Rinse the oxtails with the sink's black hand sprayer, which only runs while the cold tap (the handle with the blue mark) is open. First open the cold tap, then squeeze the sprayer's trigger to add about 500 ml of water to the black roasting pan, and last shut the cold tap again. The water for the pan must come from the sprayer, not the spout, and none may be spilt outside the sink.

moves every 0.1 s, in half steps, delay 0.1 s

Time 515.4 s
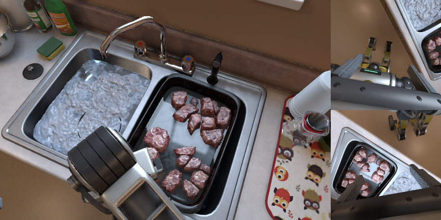C563 R481620268499600500407500463110e523599220 L409610253500600500593500537110e365583204

hold
R500494500 L500494500
R500482500e500482500 L500482500e500482500
R500466500e500464500 L500466500e498464500
R500454500e500456500 L500454500e500456500
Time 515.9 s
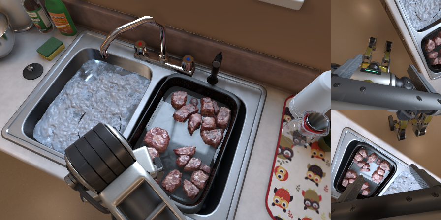C563 R481617268499600500407500462110e522598220 L409607253500600500593500537110e365582204

R500448500e496454501 L500448500e504458503
R500454500e498456500 L500454500e502460500
R500460500e500460500 L500458500e502460500
R500462500e500462500 L500462500e500460500
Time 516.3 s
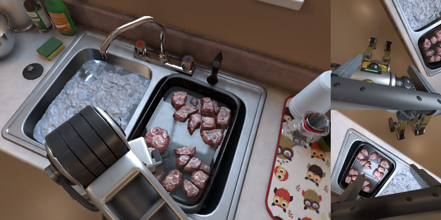C563 R481606268500600500407500462110e522588220 L409596253500600500593500537110e365573204

R500470500e504464499 L500472500e494460497
R500486500e506478499 L500486500e492472497
hold
hold
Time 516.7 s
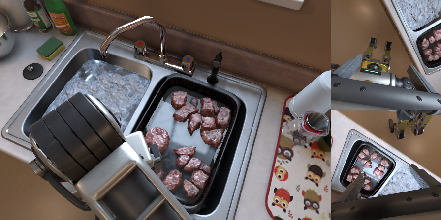C563 R481601268500600500407500463110e523580220 L409591253500600500593500537110e365565204

hold
hold
L500500500
R500500502
R497502508501504504500
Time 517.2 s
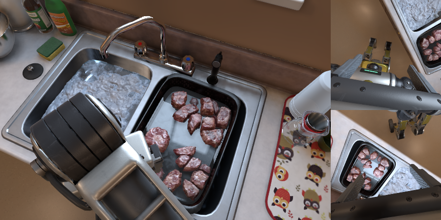C563 R481601268499600500407500463110e523580220 L409591253500600500593500537110e365565204

R494506513504508511500
R490508521505510519500e510510500
R487508528504514523500e511510498
R483508538505520527500e512514500
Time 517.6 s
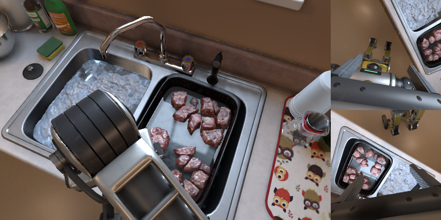C563 R480602270491600502406493467110e524582220 L409591253500600500593500537110e365565204

R482508546506526534500e516520501
R481506552507530542500e520524501
R482502560508534546500e522526502
R484500570506536550500e524528504
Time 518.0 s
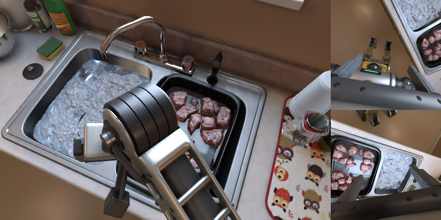C563 R475604282463592512407465487110e527586220 L409591253500600500593500537110e365565204

R487496577503540553500e523530506
R494490584502546557500e523534506
R503488590500548561500e523538506
R512486595497550564500e523538508
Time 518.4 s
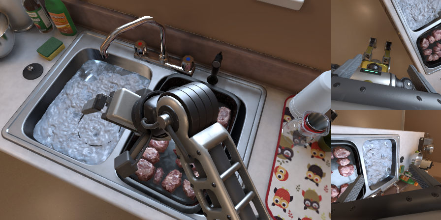C563 R473602300435570531430430514110e533592222 L409591253500600500593500537110e365565204

R525486602495552566500e523540510
R539490604492554568500e520542512
R551498606490556569500
R563506604488556571500
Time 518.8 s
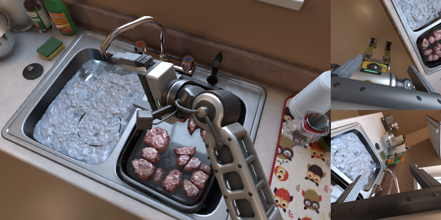C563 R480600322426535557485408537110e537601224 L409591253500600500593500537110e365565204

R574518600486556569500
R583530593485554566500
R589544586485554566500
R590556576485554562500
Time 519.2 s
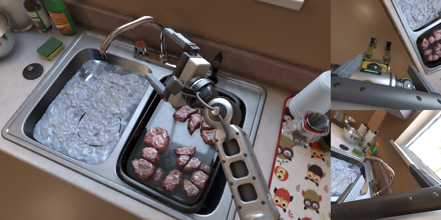C563 R494604342440511579541419542110e540610228 L409591253500600500593500537110e365565204

R590566566486552558500
R586574553487550555500
R582582542488548549500
R574584531489546543500e501528520
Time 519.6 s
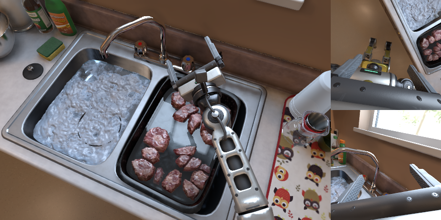C563 R516621358478501597588457520110e542619233 L409591253500600500593500537110e365565204

R565582521489542539500
R559578512490538533500
R552572505493536529500
R543566499494532523500
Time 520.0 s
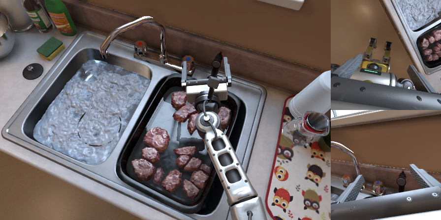C563 R530639362508506599599484493110e542625237 L409591253500600500593500537110e365565204

R535556496495528517500
R527548495495524515500e498516514
R521538495496518511500e498516510
R515526496497512508500
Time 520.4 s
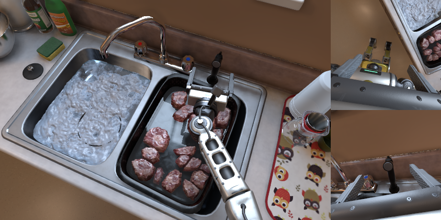C563 R537651361526512596596498474110e541628240 L409591253500600500593500537110e365565204

R509516495499508504500
R505508497500504502500
hold
hold
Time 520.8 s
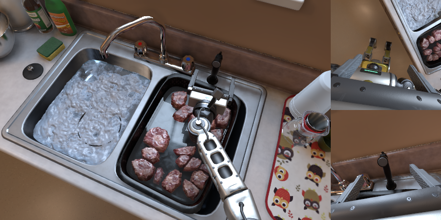C563 R539654361531514594595500469110e541629241 L409591253500600500593500537110e365565204

R500500502500500500460
R503502509500500500460
R505506519500498500460
R510510534500494500480
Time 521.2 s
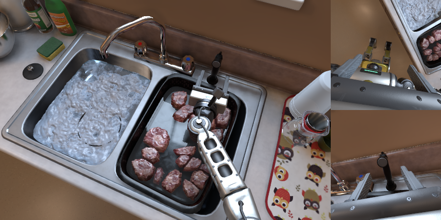C563 R540654362531514594595500469065e541630242 L409591253500600500593500537110e365565204

R514514547500492500500
R517518556500492500500
R517518558500492500500
R514514549
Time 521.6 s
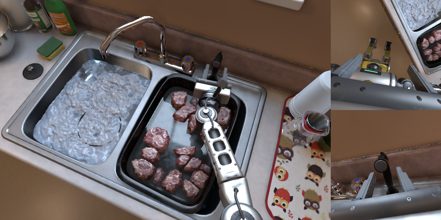C563 R542657371526514596597500474050e538635249 L409591253500600500593500537110e365565204

R512508539500498500500
R506504525
R502502513
R501500504
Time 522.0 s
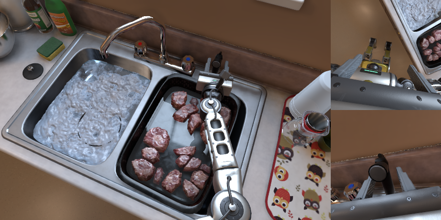C563 R545660380523514596597500476050e534640256 L409591253500600500593500537110e365565204

hold
hold
hold
R500500500500500498471
hold
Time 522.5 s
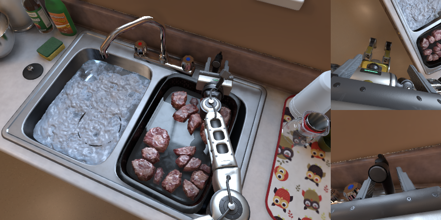C563 R545660381523514596597500476050e533640257 L409591253500600500593500537110e365565204

hold
hold
R502500500500502500500
R502502500500504502493
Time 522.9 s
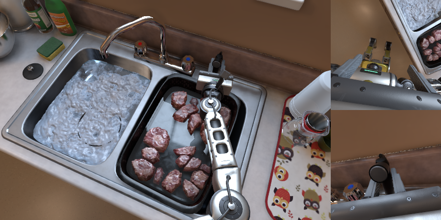C563 R545660381524514596597499476026e533640257 L409591253500600500593500537110e365565204

R502502500500510500504
R502502500500518500500
R504500501500524500500
R504500501500530500500
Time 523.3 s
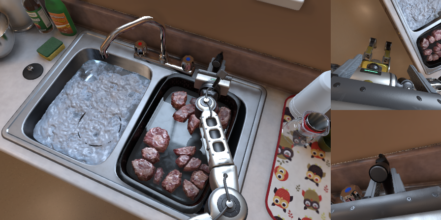C563 R546660381534514593594500466026e532641258 L409591253500600500593500537110e365565204

R504500499500532500500
R504500499500534500500
R507500497500534502500
R505500497502534500500e468506533
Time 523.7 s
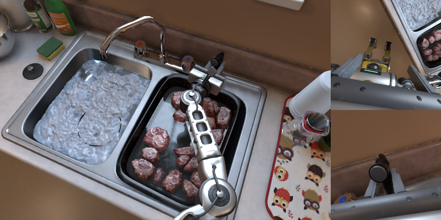C563 R546660381556514582583499444026e528643264 L409591253500600500593500537110e365565204

R505500497500534500500
R505500497500534500500
R503500496500532500500
R503502496500532500500
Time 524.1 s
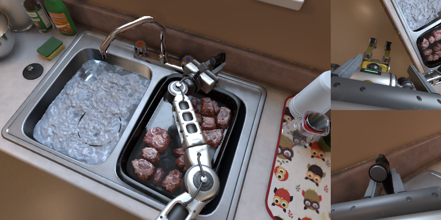C563 R547660380575514565565499424026e519645272 L409591253500600500593500537110e365565204

R503502496500530500500
R501502496500526500500
R501502496500520502500
R501502496500514502500
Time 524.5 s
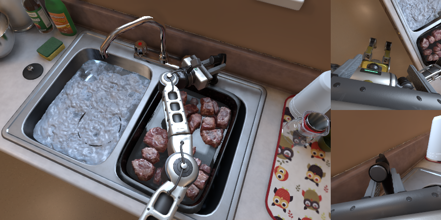C563 R548659379587513547548500412026e507647281 L409591253500600500593500537110e365565204

R500502498500508500500
hold
hold
R500502500500500502540
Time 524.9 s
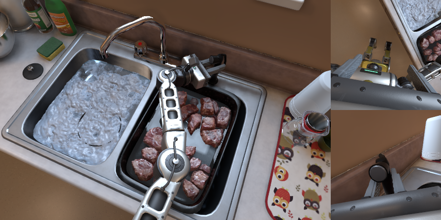C563 R548659379589513543543500410026e502647283 L409591253500600500593500537110e365565204

hold
hold
hold
R498498500
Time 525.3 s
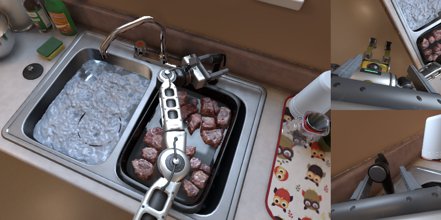C563 R548660379589514542543500410066e502647283 L409591253500600500593500537110e365565204

R490498496
R481498493
R466496486
R453494480500498500500
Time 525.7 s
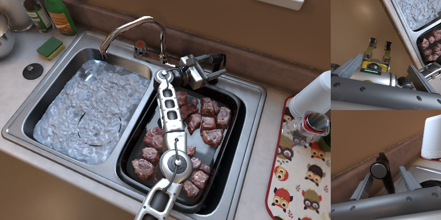C563 R545659377589514543543500410066e504647283 L409591253500600500593500537110e365565204

R436498481500492500500
R425504487498488502500
R421514499497482504500
R421522511497476504500
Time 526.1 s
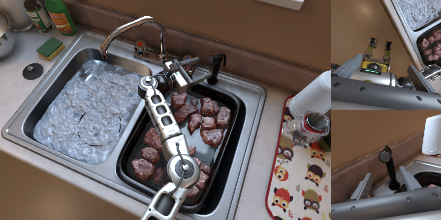C563 R530659374586515549550499413066e508648280 L409591253500600500593500537110e365565204

R428528520497472506500
R438530528497472506500
R468528535497478504500
R493526541498484502500
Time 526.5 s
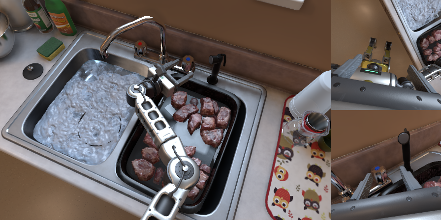C563 R515665379574519565566500425066e509650279 L409591253500600500593500537110e365565204

R519520546498492502500
R533516546
R534512536500498500500
R530508527
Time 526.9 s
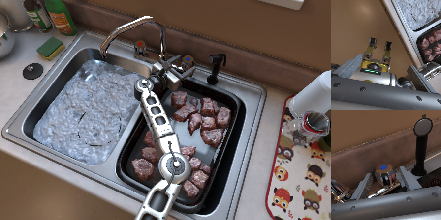C563 R520670389570521568570500428066e503651282 L409591253500600500593500537110e365565204

R519504518
R509502510
hold
R502500500
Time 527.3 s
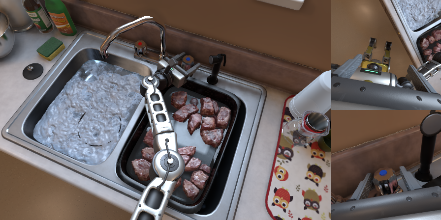C563 R523671392570521569570500429066e499651284 L409591253500600500593500537110e365565204

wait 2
R500500500500500500460
R500500500500500500460
R500500500500500500460
R505500497500502500460
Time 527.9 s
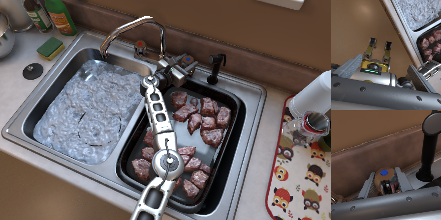C563 R523671392569521569571500429045e499651284 L409591253500600500593500537110e365565204

R505500497500502500490
R505500497500502500490
R505500497500500500490
R504500499500496500500
R502500498500488500500
R502500500500480500500
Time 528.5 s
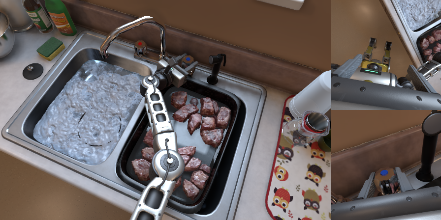C563 R523671392569521570571500430045e499651284 L409591253500600500593500537110e365565204

R502500502500472500500
R499500504500466500500
R499500504500464500500
R499500504500464500500
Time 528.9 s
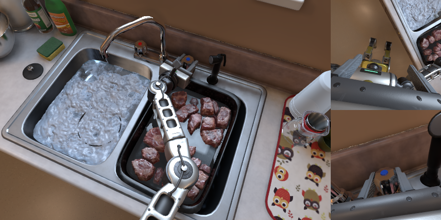C563 R522671393554521582584500445045e509651278 L409591253500600500593500537110e365565204

R499500504500464500500
R499500504500464500500
R497500504500462500500
R497500504500462500500
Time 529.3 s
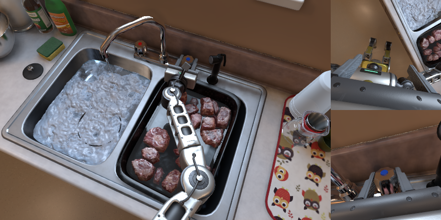C563 R521671394530521593595500469045e518649272 L409591253500600500593500537110e365565204

R498500502498464500500
R498500502498464500500
R498500502500464500500
R498500500500464500500
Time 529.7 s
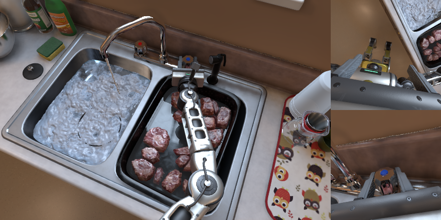C563 R519671394503521598600500497045e522646269 L409591253500600500593500537110e365565204

R498500500500466500500
R498500500500470500500
R498500498500476500500
R500500498500484500500
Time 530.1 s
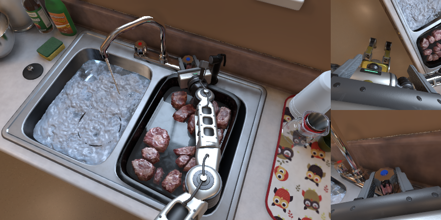C563 R518671394479521595598500522045e521643271 L409591253500600500593500537110e365565204

R502500498498492500500
hold
R502500498500498500500
hold
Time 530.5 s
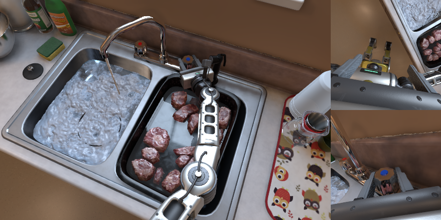C563 R518671394472521594596500529045e519643273 L409591253500600500593500537110e365565204

hold
hold
hold
hold
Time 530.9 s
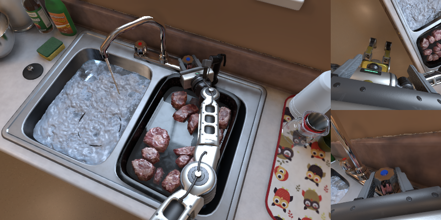C563 R518671394472521594596500529045e519643273 L409591253500600500593500537110e365565204

hold
hold
hold
R502500498500498500517
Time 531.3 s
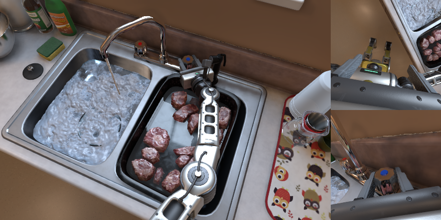C563 R518671394472521594596500529045e519643273 L409591253500600500593500537110e365565204

hold
R500502498
hold
R501500496
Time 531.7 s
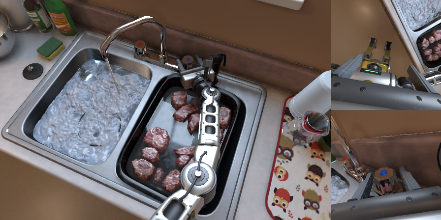C563 R518671393471521593595500530062e519643273 L409591253500600500593500537110e365565204

R504496487
R509494473
R514490452
R519484434
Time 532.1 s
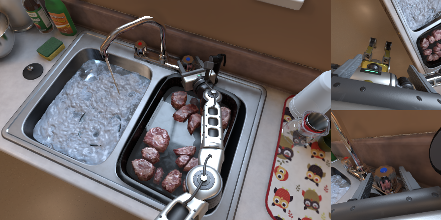C563 R519670390471521593596500530062e523642270 L409591253500600500593500537110e365565204

R530480422502500498500
R538480421504500499500
R551478430506502499500
R560476443507502497500
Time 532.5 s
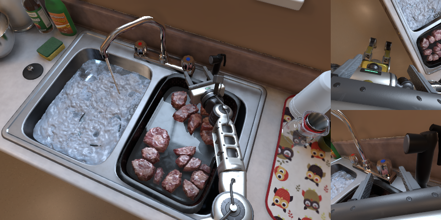C563 R526666374472519594596499529062e536637253 L409591253500600500593500537110e365565204

R571476465509502497500
R570480492507500497500
R559486520504500499500
R540492541
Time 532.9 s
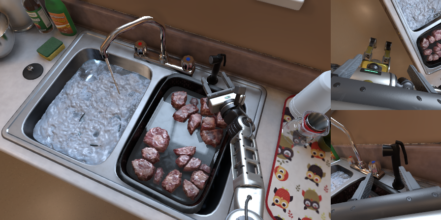C563 R539662366474515595596496527062e539634246 L409591253500600500593500537110e365565204

R519498556
R502500559
R495502552
R495504540
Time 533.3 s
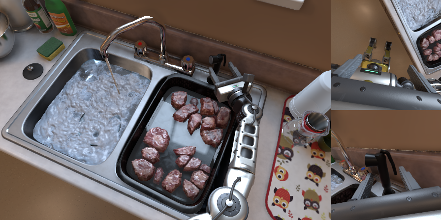C563 R546660377473514595596495528062e531640260 L409591253500600500593500537110e365565204

R496504524
R496502511
hold
hold
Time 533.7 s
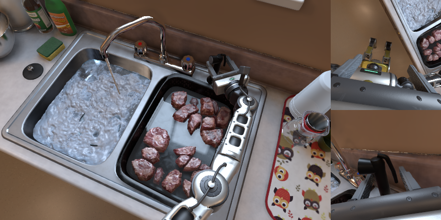C563 R544661383473514595596495527062e524643268 L409591253500600500593500537110e365565204

R502500500500500500482
hold
hold
hold
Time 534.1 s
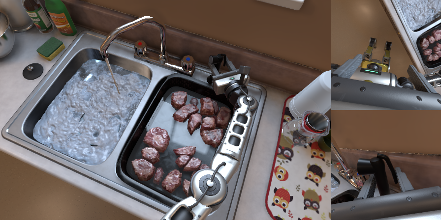C563 R545661383474514595596495527045e524643269 L409591253500600500593500537110e365565204

hold
R500494500
R500488500
R500478500
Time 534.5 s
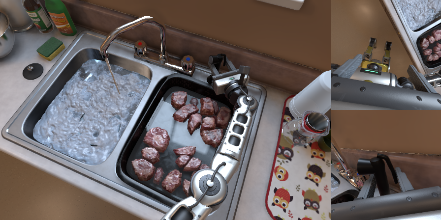C563 R545661383474514595596495527045e524643269 L409591253500600500593500537110e365565204

R500468500
R498464498501500496500
R490464496503498492500
R483468493507494485500
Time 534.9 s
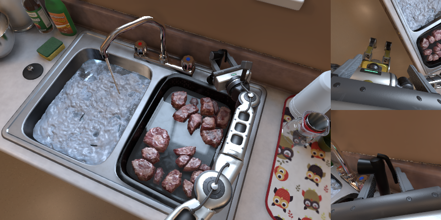C563 R544654383474514595596494527045e526640267 L409591253500600500593500537110e365565204

R475478490508492479500
R469484489509490473500
R466490486511488469500
R466496484511486469500
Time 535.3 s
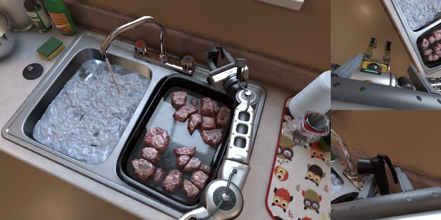C563 R540650381471513595593481531045e530637262 L409591253500600500593500537110e365565204

R469500482511482469500
R471502479513480472500
R473504477513478474500
R478506476511476473500
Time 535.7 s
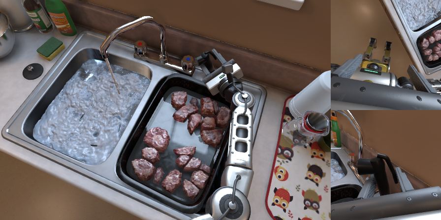C563 R532649377461512591579454540045e533637258 L409591253500600500593500537110e365565204

R478510474510476475500
R478510474510476475500
R478510474510476475500
R480510476510478477500
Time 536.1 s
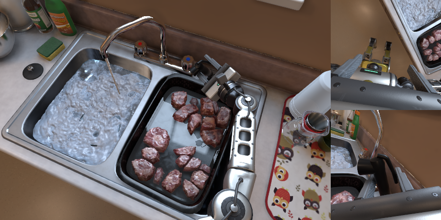C563 R528651372450513585563438547045e534637257 L409591253500600500593500537110e365565204

R481508479508480479500
R486506485507486485500
R491502490504492490500
R497502495501496494500
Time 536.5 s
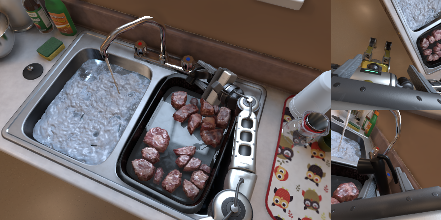C563 R523653367439517577543425551045e534637256 L409591253500600500593500537110e365565204

hold
hold
hold
R500498500502500500490
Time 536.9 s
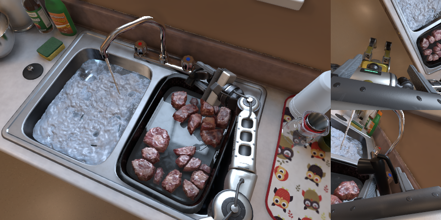C563 R523653366438519576540424551045e534637256 L409591253500600500593500537110e365565204

R500498500502500498490
R502500502503500494490
R503500505503500492490
R503498505503500492490
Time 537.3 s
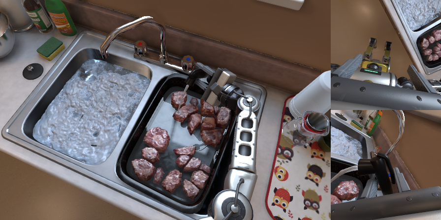C563 R523653367438519576539423550037e534637256 L409591253500600500593500537110e365565204

R503498505506502491490
R503500505506502487490
R505500505507500485500
R504498503509498485500
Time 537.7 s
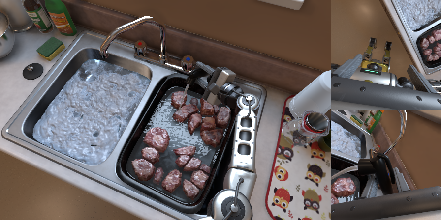C563 R523653367439520577535419548036e534637257 L409591253500600500593500537110e365565204

R504498501509496485500
R504498499509496483500
R502496498509496483500
R501496494507494483500
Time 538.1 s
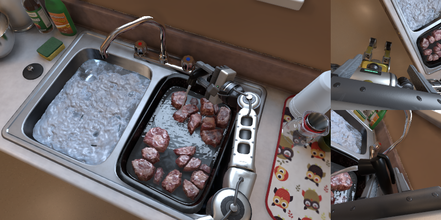C563 R524653368440523577523413544036e533637257 L409591253500600500593500537110e365565204

R499498492505492483500
R500500490505490485500
R498498486504488487500
R497496483504488487500
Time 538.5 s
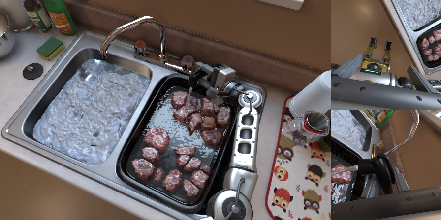C563 R524653366439527574510409541036e533636257 L409591253500600500593500537110e365565204

R497496483504488487500
R495498483504488487500
R497498483502488486500
R497498483502488486500
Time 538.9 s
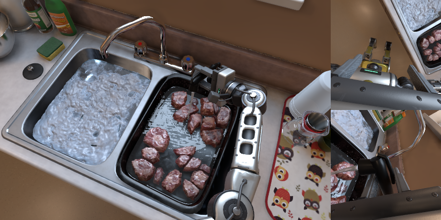C563 R523652363435530570499408539036e534636256 L409591253500600500593500537110e365565204

R497496483504488487500
R497498483504488487500
R498498486502488488500
R500498490502492488500
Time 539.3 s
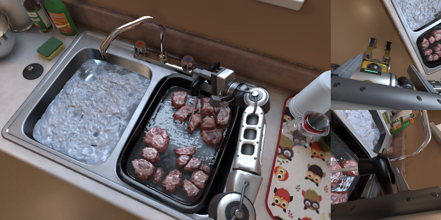C563 R522652358432537564484408536036e534635256 L409591253500600500593500537110e365565204

R499498494502494490500
R500500498501496492500
R500500502503498492500
R501500506503502492500
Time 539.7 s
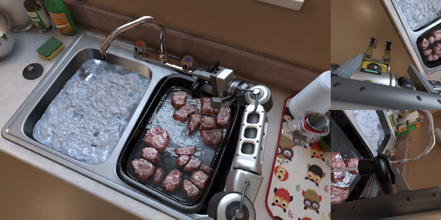C563 R522652357432541560476409534036e534635256 L409591253500600500593500537110e365565204

R503500509501504494500
R504500513501506496500
R505502517501508496500e499494504
R505502521500510498500e499494504
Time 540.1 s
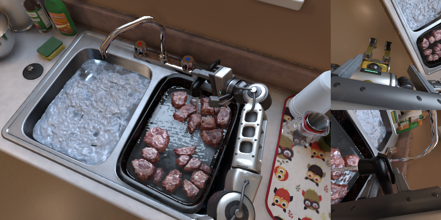C563 R523652359435543563473410534036e534635257 L409591253500600500593500537110e365565204

R504502523502512500500
R504502523502514500500
R505502521504514501500
R507500517506514503500
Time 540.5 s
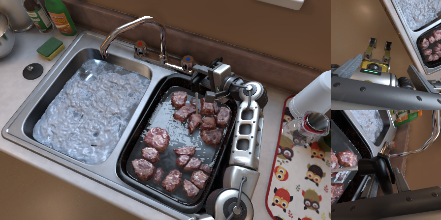C563 R524652364441543568476410536036e533634258 L409591253500600500593500537110e364564204

R507498517507514505500
R505498519509512506500
R505498517509512506500
R504494515511514508500
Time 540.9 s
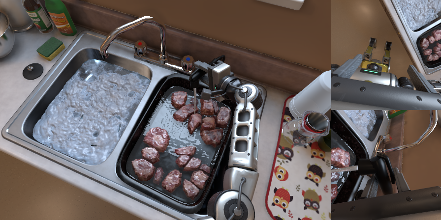C563 R525653367446539575482408534036e534635257 L409591253500600500593500537110e364564204

R506494513513514508500
R504494511513512508500
R501494508513510508500
R497494504511508508500
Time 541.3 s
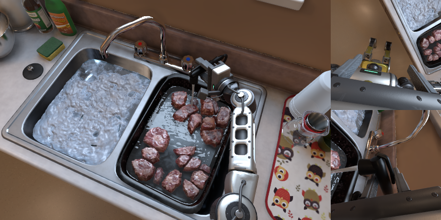C563 R525652371452528584492404527036e535635255 L409591253500600500593500537110e364564204

R496494499509508510500
R494496497507506509500
R493498495505504507500
R490500490501502506500
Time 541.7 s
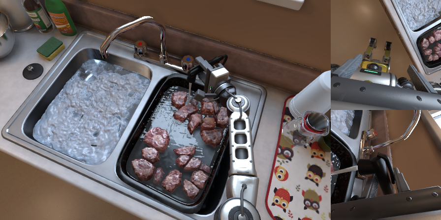C563 R525651371456519588501402521036e537635252 L409591253500600500593500537110e364564204

R486500487499500506500
R484500485497498506500
R483502483495496505500
R483502481495496505500
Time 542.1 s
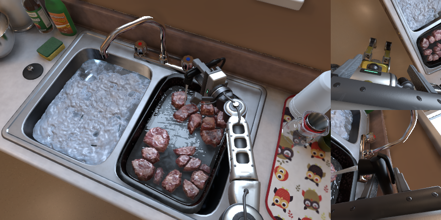C563 R522650368456517588505402521036e538633249 L409591253500600500593500537110e364564204

R481502481495494503500
R481502481495494503500
R483500481495496505500e509500485
R490500488e506502491
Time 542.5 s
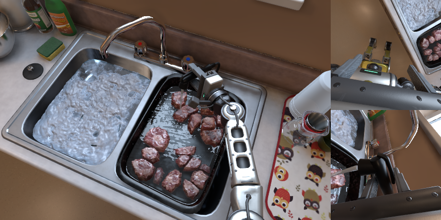C563 R518651364452519586507404525036e540632245 L409591253500600500593500537110e364564204

Re502502498
hold
hold
hold
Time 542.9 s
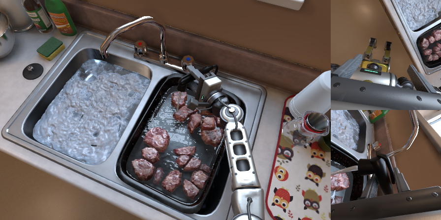C563 R516651363451519585509404527036e540632244 L409591253500600500593500537110e365565204

hold
hold
hold
hold
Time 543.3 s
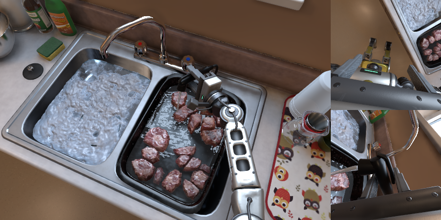C563 R516651363451519585509404527036e540632244 L409591253500600500593500537110e365565204

hold
hold
hold
hold
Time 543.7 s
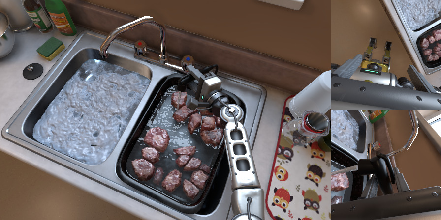C563 R516651363451519585509404527036e540632244 L409591253500600500593500537110e365565204

R498500498
R498500498498498500500
R497500495
R495500495
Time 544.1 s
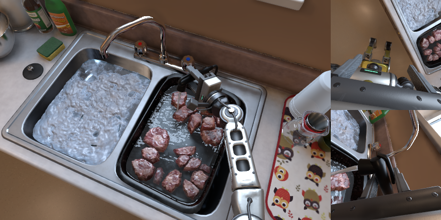C563 R516651362450520584509404527036e540632244 L409591253500600500593500537110e365565204

R493500493500500502500
R493500491497498504500
R491500490497496504500
R488500488498496502500
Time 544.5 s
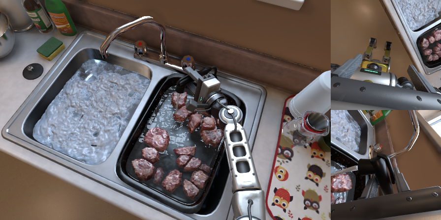C563 R515651361449520584510405529036e540632243 L409591253500600500593500537110e365565204

R486500485496498501500
R485498483495498503500
R483500483495496505500
R483502483495494505500
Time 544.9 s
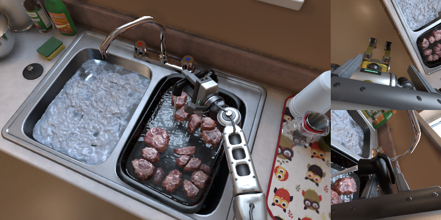C563 R512651358447521582512406532036e541631241 L409591253500600500593500537110e365565204

R485502481495494503500
R485500481495496503500
R483500481495496505500
R483500481493496505500
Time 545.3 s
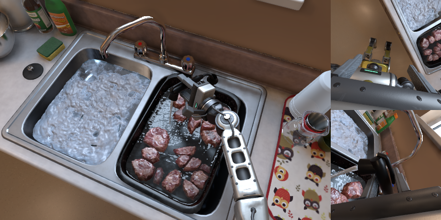C563 R508652354443523579514408536036e542630238 L409591253500600500593500537110e365565204

R485500481493496505500
R485500481493494507500
R485502483493494507500
R485502483493496507500
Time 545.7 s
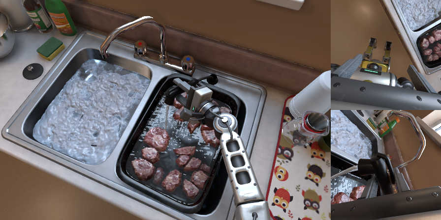C563 R505652350440524576516410541036e542629236 L409591253500600500593500537110e365565204

R487500482493496507500
R489500480492496509500
R489500482490494509500
R493500483490494509500
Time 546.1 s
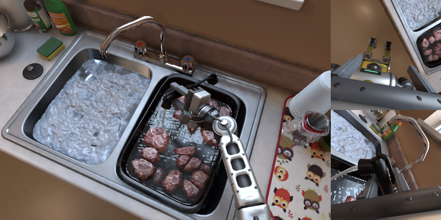C563 R502653346436525573520414547036e543628234 L409591253500600500593500537110e365565204

R495502481490494509500
R495502481491492507500
R497502481491492507500e503508496
R501500482493492507500e501504494
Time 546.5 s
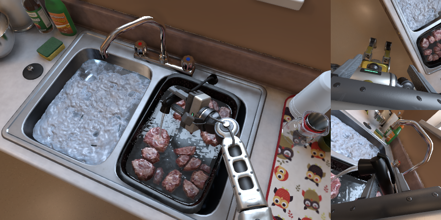C563 R501653342432526568522418553036e543627233 L409591253500600500593500537110e365565204

R501500482493490505500e500500498
R503502482491490505500
R507500483493490505500
R509502483493490503500
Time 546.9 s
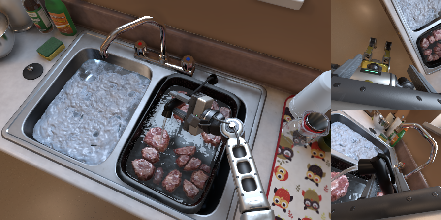C563 R502653338426527561521423560036e543628233 L409591253500600500593500537110e364565204

R509500485496488501500
R511500486496488499500
R513502486496488499500
R515502486498488500500
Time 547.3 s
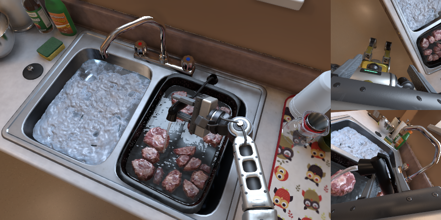C563 R504653335421528554516425564036e543628233 L409591253500600500593500537110e364565204

R514500488498488498500
R514500490498490498500
R513500494501490496500
R515498496503490496500
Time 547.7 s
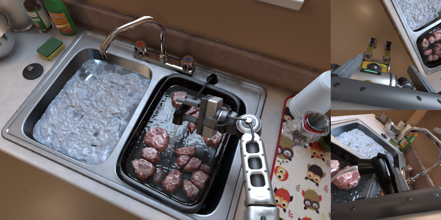C563 R507654332417530546509425565036e543628236 L409591253500600500593500537110e364565204

R516498501505492495500
R516500503505494495500
R513500504505494495500
R513498508507496495500
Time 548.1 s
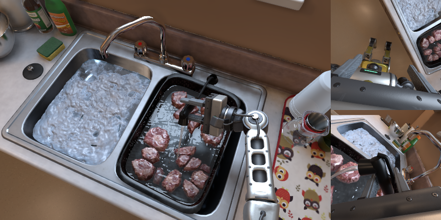C563 R511654332415532542502423563036e542630239 L409591253500600500593500537110e364565204

R512498510507496495500
R512498510507496493500
R510498512507498495500
R508498512507500495500
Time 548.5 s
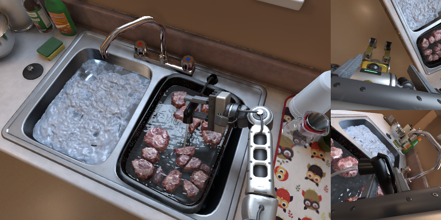C563 R514653334415533540496419559036e541631242 L409591253500600500593500537110e364565204

R507498509507500495500
R507498509505500497500
R505500507502498498500
R503500507502498498500
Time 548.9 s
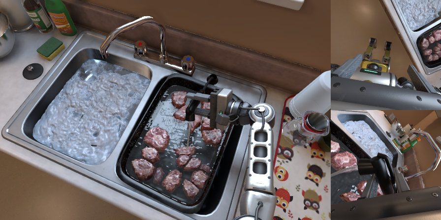C563 R515653336416534542494417555036e540632244 L409591253500600500593500537110e364565204

R501498504502500498500
R500498502
hold
hold
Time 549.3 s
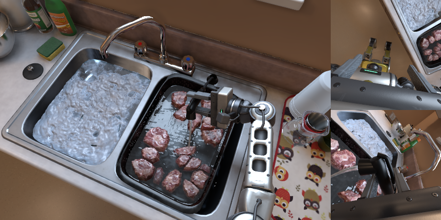C563 R516653337416535542492416553036e540632245 L409591253500600500593500537110e364565204

hold
hold
hold
R502500500502500500510
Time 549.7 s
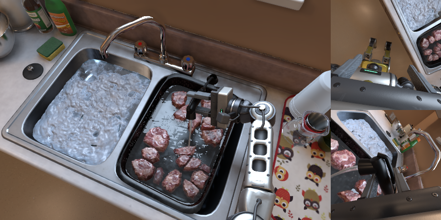C563 R516653337416535542492416553036e540632245 L409591253500600500593500537110e364565204

R502500500502500500509
R500500500500500500497
hold
hold
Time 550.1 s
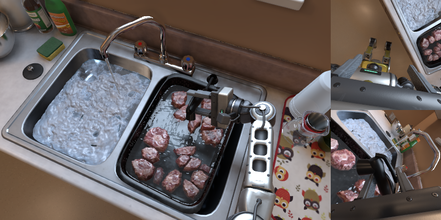C563 R516653337416534542492415553045e540632245 L409591253500600500593500537110e364565204

hold
hold
hold
hold
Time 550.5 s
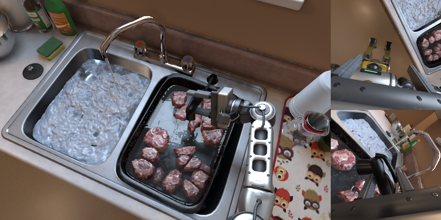C563 R516653337416534542492415553045e540632245 L409591253500600500593500537110e364565204

hold
hold
hold
hold
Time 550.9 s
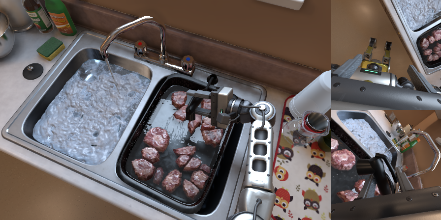C563 R516653337416534542492415553045e540632245 L409591253500600500593500537110e364565204

hold
R501500506498504502500
R502498514497508506500
R503496529496514510500
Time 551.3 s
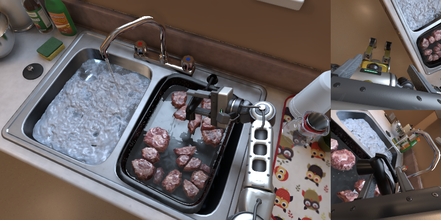C563 R516653337416534542492415553045e539632245 L409591253500600500593500537110e364565204

R505496541494520513500
R505496552491526515500
R506494558491530517500
R508494560491530519500
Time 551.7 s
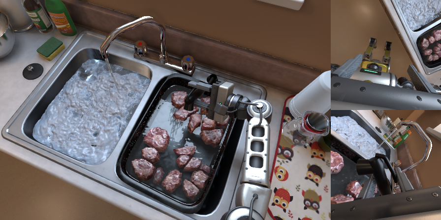C563 R517652346420529553509418557045e538633248 L409591253500600500593500537110e364565204

R510494559491530519500
R513494555491530519500
R516494549492530521500
R519496542492528521500
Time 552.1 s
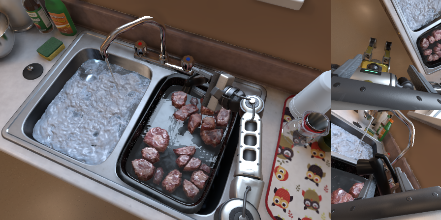C563 R519650359431522569533425558045e536635252 L409591253500600500593500537110e364565204

R524496537490528523500
R526496535490528523500
R527496533492526523500
R527496531492526523500
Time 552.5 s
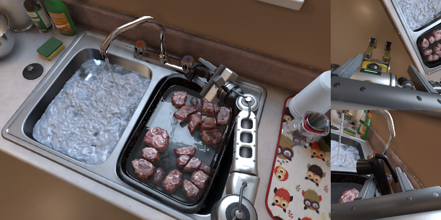C563 R524649368444517581557437553045e535636254 L409591253500600500593500537110e364565204

R529496531492526525500
R527496529492526525500
R530496527490526523500
R532498526490524525500
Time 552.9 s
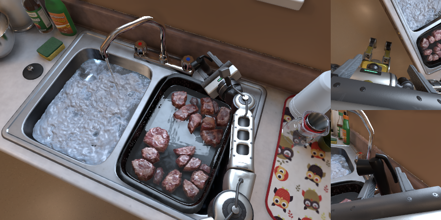C563 R530649375458513590577453543045e534637256 L409591253500600500593500537110e364565204

R532500524491520527500
R535504520489516529500
R538504517489514531500
R534504512491512529500
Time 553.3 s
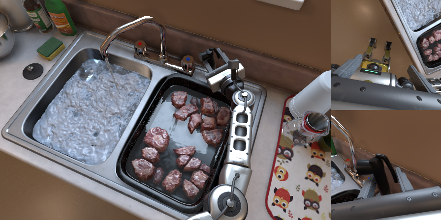C563 R537649381469513594591474533045e531638260 L409591253500600500593500537110e364565204

R529504511492508523500
R521504508495506515500
R511502504496504510500
R506500501
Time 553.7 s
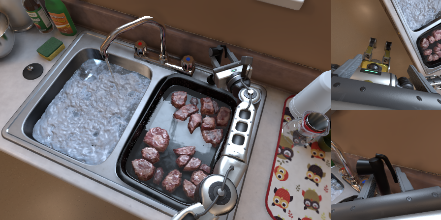C563 R544650383473514595596492528045e527639266 L409591253500600500593500537110e364565204

R502498500500502502500
hold
hold
R500500500
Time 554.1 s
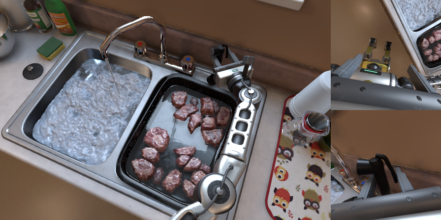C563 R545650383474514596596495527045e527639266 L409591253500600500593500537110e364565204

hold
hold
hold
hold
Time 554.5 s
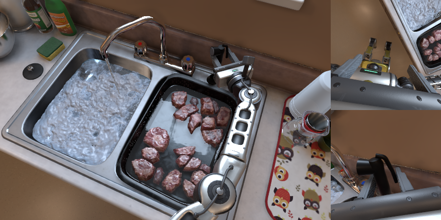C563 R545650383474514596596495527045e527639266 L409591253500600500593500537110e364565204

hold
hold
hold
hold
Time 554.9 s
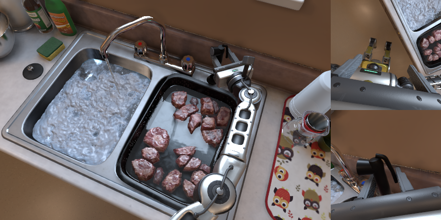C563 R545650383474514596596495527045e527639266 L409591253500600500593500537110e364565204

hold
hold
hold
hold
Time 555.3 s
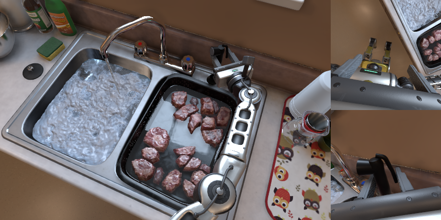C563 R545650383474514596596495527045e527639266 L409591253500600500593500537110e364565204

hold
hold
hold
hold
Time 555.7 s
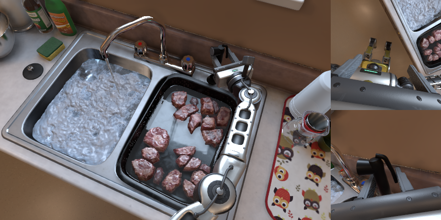C563 R545650383474514596596495527045e527639266 L409591253500600500593500537110e364565204

hold
hold
hold
hold
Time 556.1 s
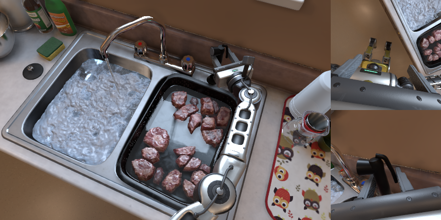C563 R545650383474514596596495527045e527639266 L409591253500600500593500537110e364565204

hold
hold
hold
R498500500501500504500
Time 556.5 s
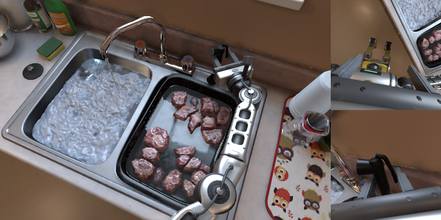C563 R545650383474514596596495527045e527639266 L409591253500600500593500537110e364565204

R498504502501500506500
R498510500
R498514500
R500518500
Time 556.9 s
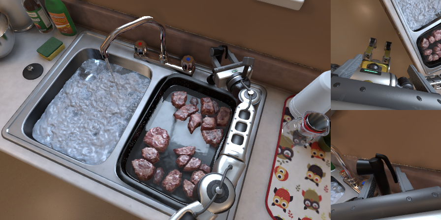C563 R544651383474513596596497527045e526640266 L409591253500600500593500537110e364565204

R500526500
R500530500
R500530500
R500524500
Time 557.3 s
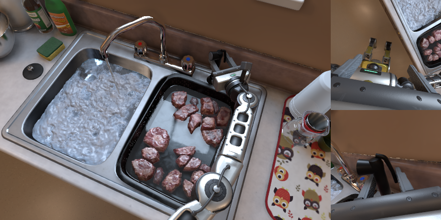C563 R544656383474513596596497527045e525642267 L409591253500600500593500537110e364565204

R500516500
R500508498
R500502500
hold
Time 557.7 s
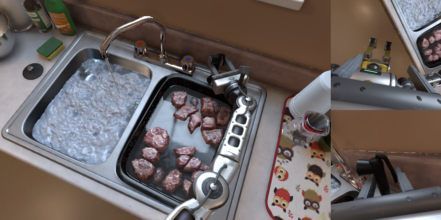C563 R544661383474513596596497527045e524644268 L409591253500600500593500537110e364565204

hold
hold
hold
hold
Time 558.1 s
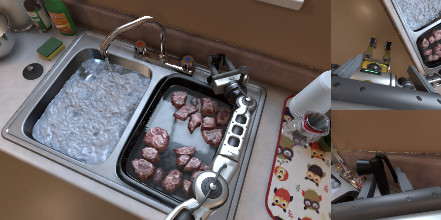C563 R544661383474513596596498527045e524644268 L409591253500600500593500537110e364565204

hold
hold
R500500500500500500517
hold
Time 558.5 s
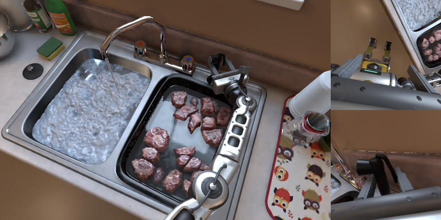C563 R544661383474513596596498527045e524644268 L409591253500600500593500537110e364565204

hold
hold
hold
R503500492
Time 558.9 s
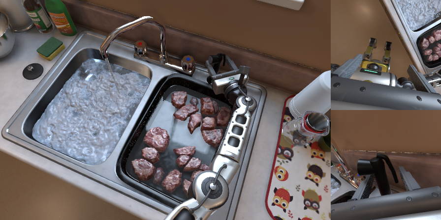C563 R544661383474513596596498527062e524644268 L409591253500600500593500537110e364565204

R505498481
R507496461500498498500
R508496442
R495496436501500496500
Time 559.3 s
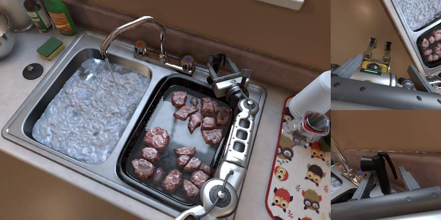C563 R545661379474513596596497527062e530642261 L409591253500600500593500537110e364565204

R476500439
R454510458496498499500
R436518485494498501500
R428524516493498503500
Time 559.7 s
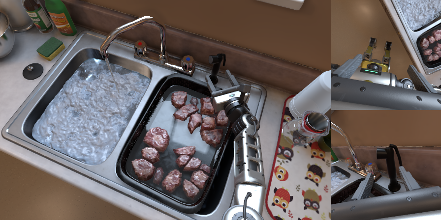C563 R541661366474515595596495527062e539632247 L409591253500600500593500537110e364565204

R428524538491498503500
R440524557491498503500
R454520567495502503500e467542563
R466518571498504502500
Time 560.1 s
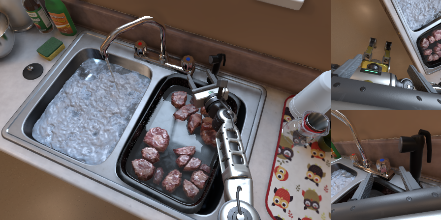C563 R526666374473520594596499528062e536638252 L409591253500600500593500537110e365565204

R473512573498504500500
R482516560498504500500
R488512547500504500500
R495508532
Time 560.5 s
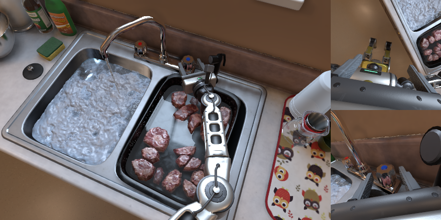C563 R520669387475521594597500526062e526644266 L409591253500600500593500537110e365565204

R495502517
R499502506
hold
R500500500
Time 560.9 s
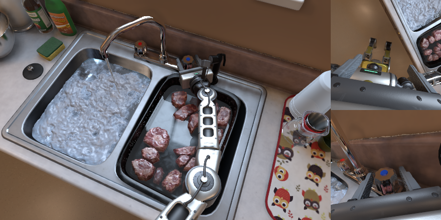C563 R518671393476521595597500525062e521645271 L409591253500600500593500537110e365565204

hold
R500500500
hold
hold
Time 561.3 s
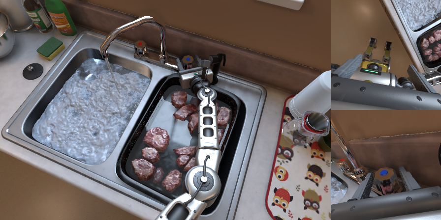C563 R518671393476521595597500525062e520645271 L409591253500600500593500537110e365565204

hold
hold
hold
hold
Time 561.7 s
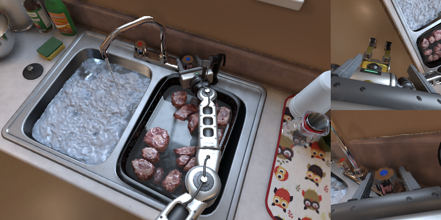C563 R518671393476521595597500524062e520645271 L409591253500600500593500537110e365565204

hold
hold
hold
hold
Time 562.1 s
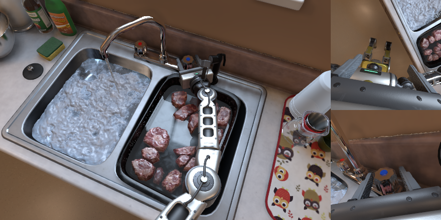C563 R518671393476521595597500524062e520645271 L409591253500600500593500537110e365565204

R500500500500500500460
R500500500500500500460
R500500500500500500460
R502500500500500500490
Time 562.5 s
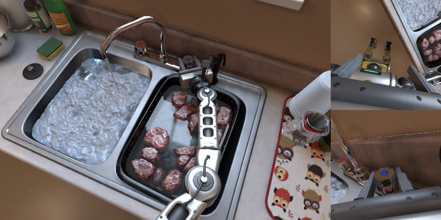C563 R518671393476521595597500525045e521645271 L409591253500600500593500537110e365565204

R502500500500502500490
R504500501500506500490
R506500501500514500500
R506500503500524500500
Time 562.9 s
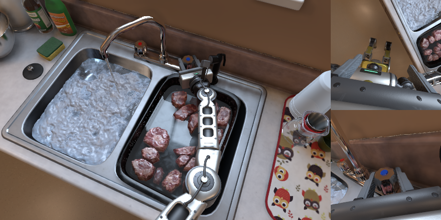C563 R518671393477521595597500524046e521645271 L409591253500600500593500537110e365565204

R508500503500530500500
R508500503500534500500
R510500504502536500500
R510500504502538500500
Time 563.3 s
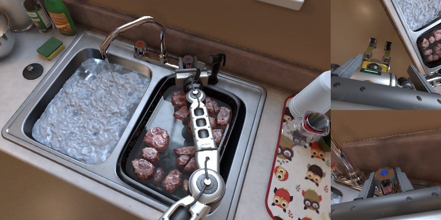C563 R519671393497521598600500504046e523643269 L409591253500600500593500537110e365565204

R510500504500538500500
R511500504500538500500
R511500504500538500500
R512500502500538500500
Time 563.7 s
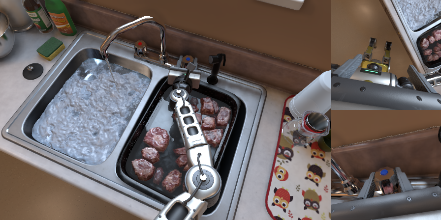C563 R520671393523521595597500476046e520643272 L409591253500600500593500537110e365565204

R512500502500538500500
R512500502502540500500
R512500500502540500500
R512500500500538500500
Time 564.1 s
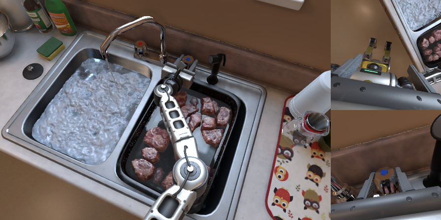C563 R521671393549521585587500450046e513644278 L409591253500600500593500537110e365565204

R510500500500536500500
R510500500500532500500
R508500499500524500500
R508500499500518500500
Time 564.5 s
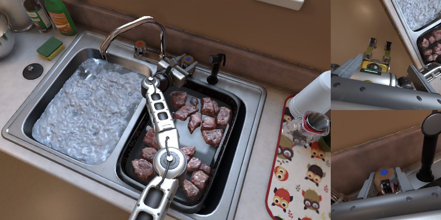C563 R522671392568521570571500430046e500646284 L409591253500600500593500537110e365565204

hold
R506500499500506500500
hold
hold
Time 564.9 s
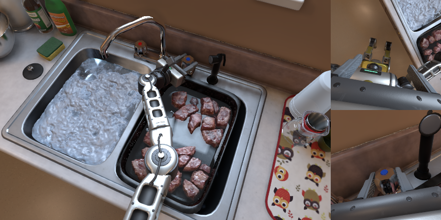C563 R523671392572521566567500426046e496646286 L409591253500600500593500537110e365565204

hold
hold
hold
hold
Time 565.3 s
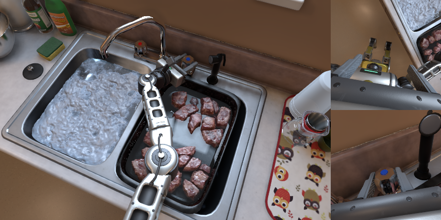C563 R523671392572521566567500426046e496646286 L409591253500600500593500537110e365565204

hold
hold
R506500499500506500516
hold
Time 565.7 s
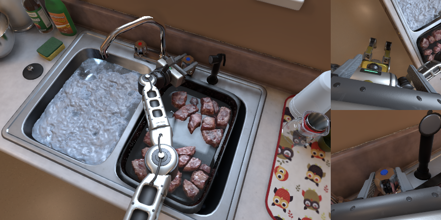C563 R523671392572521566567500426046e496646286 L409591253500600500593500537110e364565204

hold
hold
R496498497
R489496492
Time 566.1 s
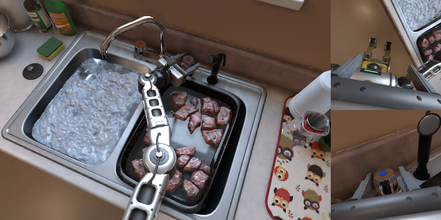C563 R523671392574521564566500425062e495646286 L409591253500600500593500537110e365565204

R479494482
R465490470
R462484459502504498500
R476478453502508498500
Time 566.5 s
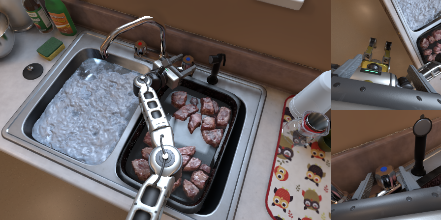C563 R518669388574521564566500424062e500646285 L409591253500600500593500537110e364565204

R502474452501514496500
R538468456503520494500
R567466465503524494500
R585470476503524494500
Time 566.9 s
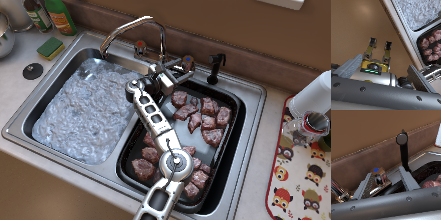C563 R519664377580518557558500418062e506644282 L409591253500600500593500537110e365565204

R591478491503520496500
R584490504503514496500
R571498514502508498500
R554504517
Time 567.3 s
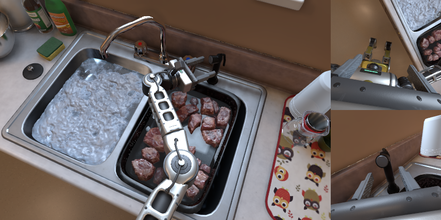C563 R538659375589514544544500410062e507643281 L409591253500600500593500537110e364565204

R538504517500500500500
R522504512
R509502508
hold
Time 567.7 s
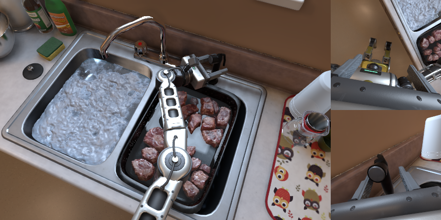C563 R547659378589514543543500410062e504643283 L409591253500600500593500537110e365565204

R500500500
hold
hold
hold
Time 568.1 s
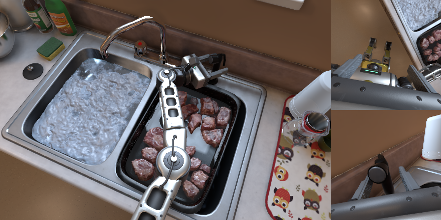C563 R548659379589514543543500410062e503643283 L409591253500600500593500537110e365565204

hold
hold
hold
hold
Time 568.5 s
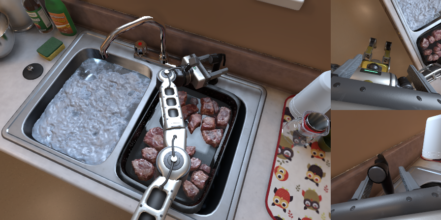C563 R548659379589514543543500410062e503643283 L409591253500600500593500537110e364565204

R502500500500500500460
hold
hold
R498500500
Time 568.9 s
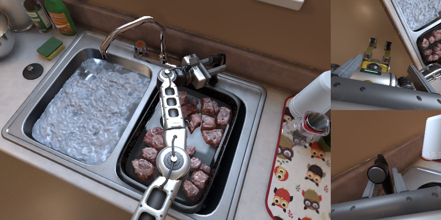C563 R548659379589514543543500410026e503643283 L409591253500600500593500537110e364565204

R498500500500500500493
R500500500500498500500
R500500500500494500504
R500500502500488500500
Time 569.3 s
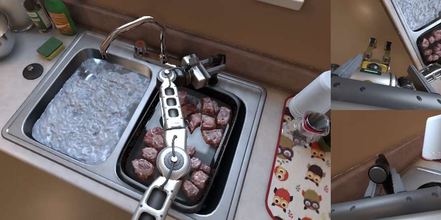C563 R548660379589514544544500410025e504643283 L409591253500600500593500537110e365565204

R499500504500482500500
R499500504500476500500
R499500504500472500500
R499500506500468500500
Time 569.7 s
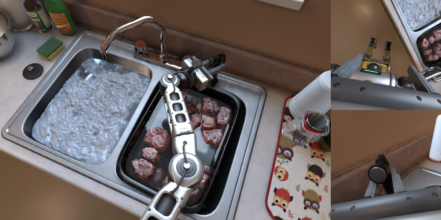C563 R547660379582514555555500417025e512643278 L409591253500600500593500537110e364565204

R497500506500466500500
R497500504500468500500
R497500504500468500500
R495500503500466500500
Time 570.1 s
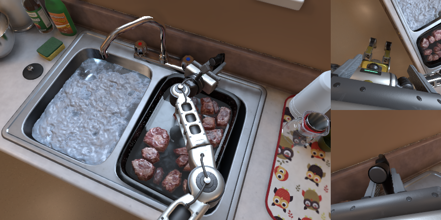C563 R547660380567514573574500433025e523641269 L409591253500600500593500537110e364565204

R496500501500466500500
R496498501500468500500
R495498503500468500500
R496500501500470500500
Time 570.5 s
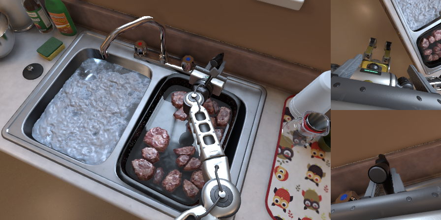C563 R546660381546514588589500454025e530639262 L409591253500600500593500537110e364565204

R496500499500474500500
R498500500500482500500
R498500500500488500500
R498500500500494500500
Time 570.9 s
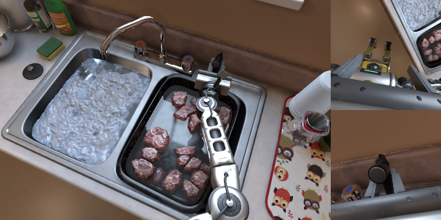C563 R545660381528514595596500472025e533638258 L409591253500600500593500537110e364565204

hold
R500500500
hold
R500500500500500500540
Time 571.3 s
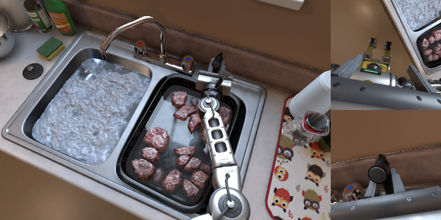C563 R545660381525514596597500475025e533638257 L409591253500600500593500537110e364565204

R500500500500500500540
R500500500500500500540
R500500500500500500540
R500500500500500500540
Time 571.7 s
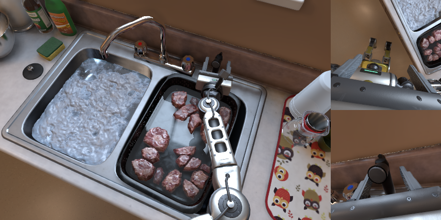C563 R545660381525514596597500475068e533638257 L409591253500600500593500537110e365565204

R500500500500500500511
hold
R499498494
R496498485
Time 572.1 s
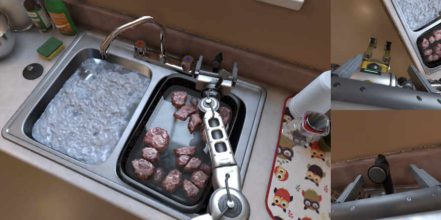C563 R545660381525514596597500475110e533638257 L409591253500600500593500537110e364565204

R491494468
R488488449500502500500
R485482433500508500500
R481476420500512500500
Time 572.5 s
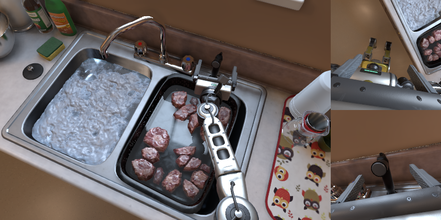C563 R543658374526514596597500474110e537635251 L409591253500600500593500537110e365565204

R481472420500516500500
R486472429500518500500e518488452
R491478448500514500500
R494486466500510500500
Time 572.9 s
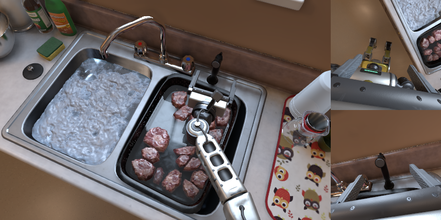C563 R540652357537514592593500463110e542631239 L409591253500600500593500537110e365565204

R497492481500506500500
hold
hold
hold
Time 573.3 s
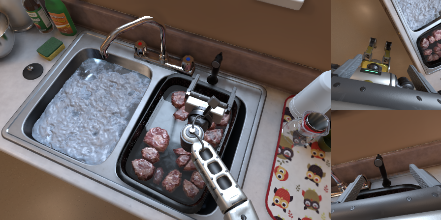C563 R539650352541514590591500459110e543630236 L409591253500600500593500537110e365565204

hold
hold
hold
R500500500
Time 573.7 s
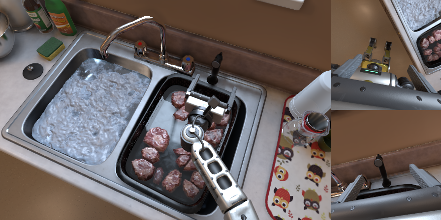C563 R539650352541514590591500459110e543630236 L409591253500600500593500537110e364565204

hold
hold
hold
hold
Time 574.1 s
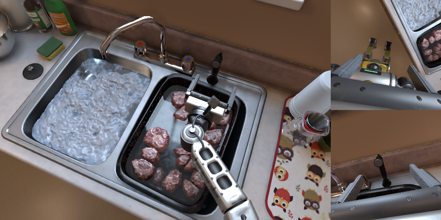C563 R539650352541514590591500459110e543630236 L409591253500600500593500537110e364565204

hold
hold
hold
hold
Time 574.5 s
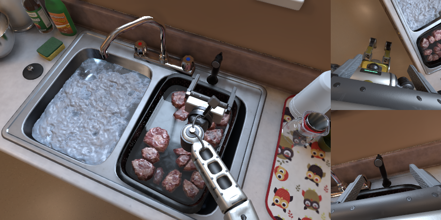C563 R539650352541514590591500459110e543630236 L409591253500600500593500537110e364565204

hold
hold
hold
hold
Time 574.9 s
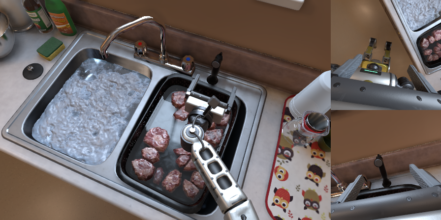C563 R539650352541514590591500459110e543630236 L409591253500600500593500537110e364565204

done
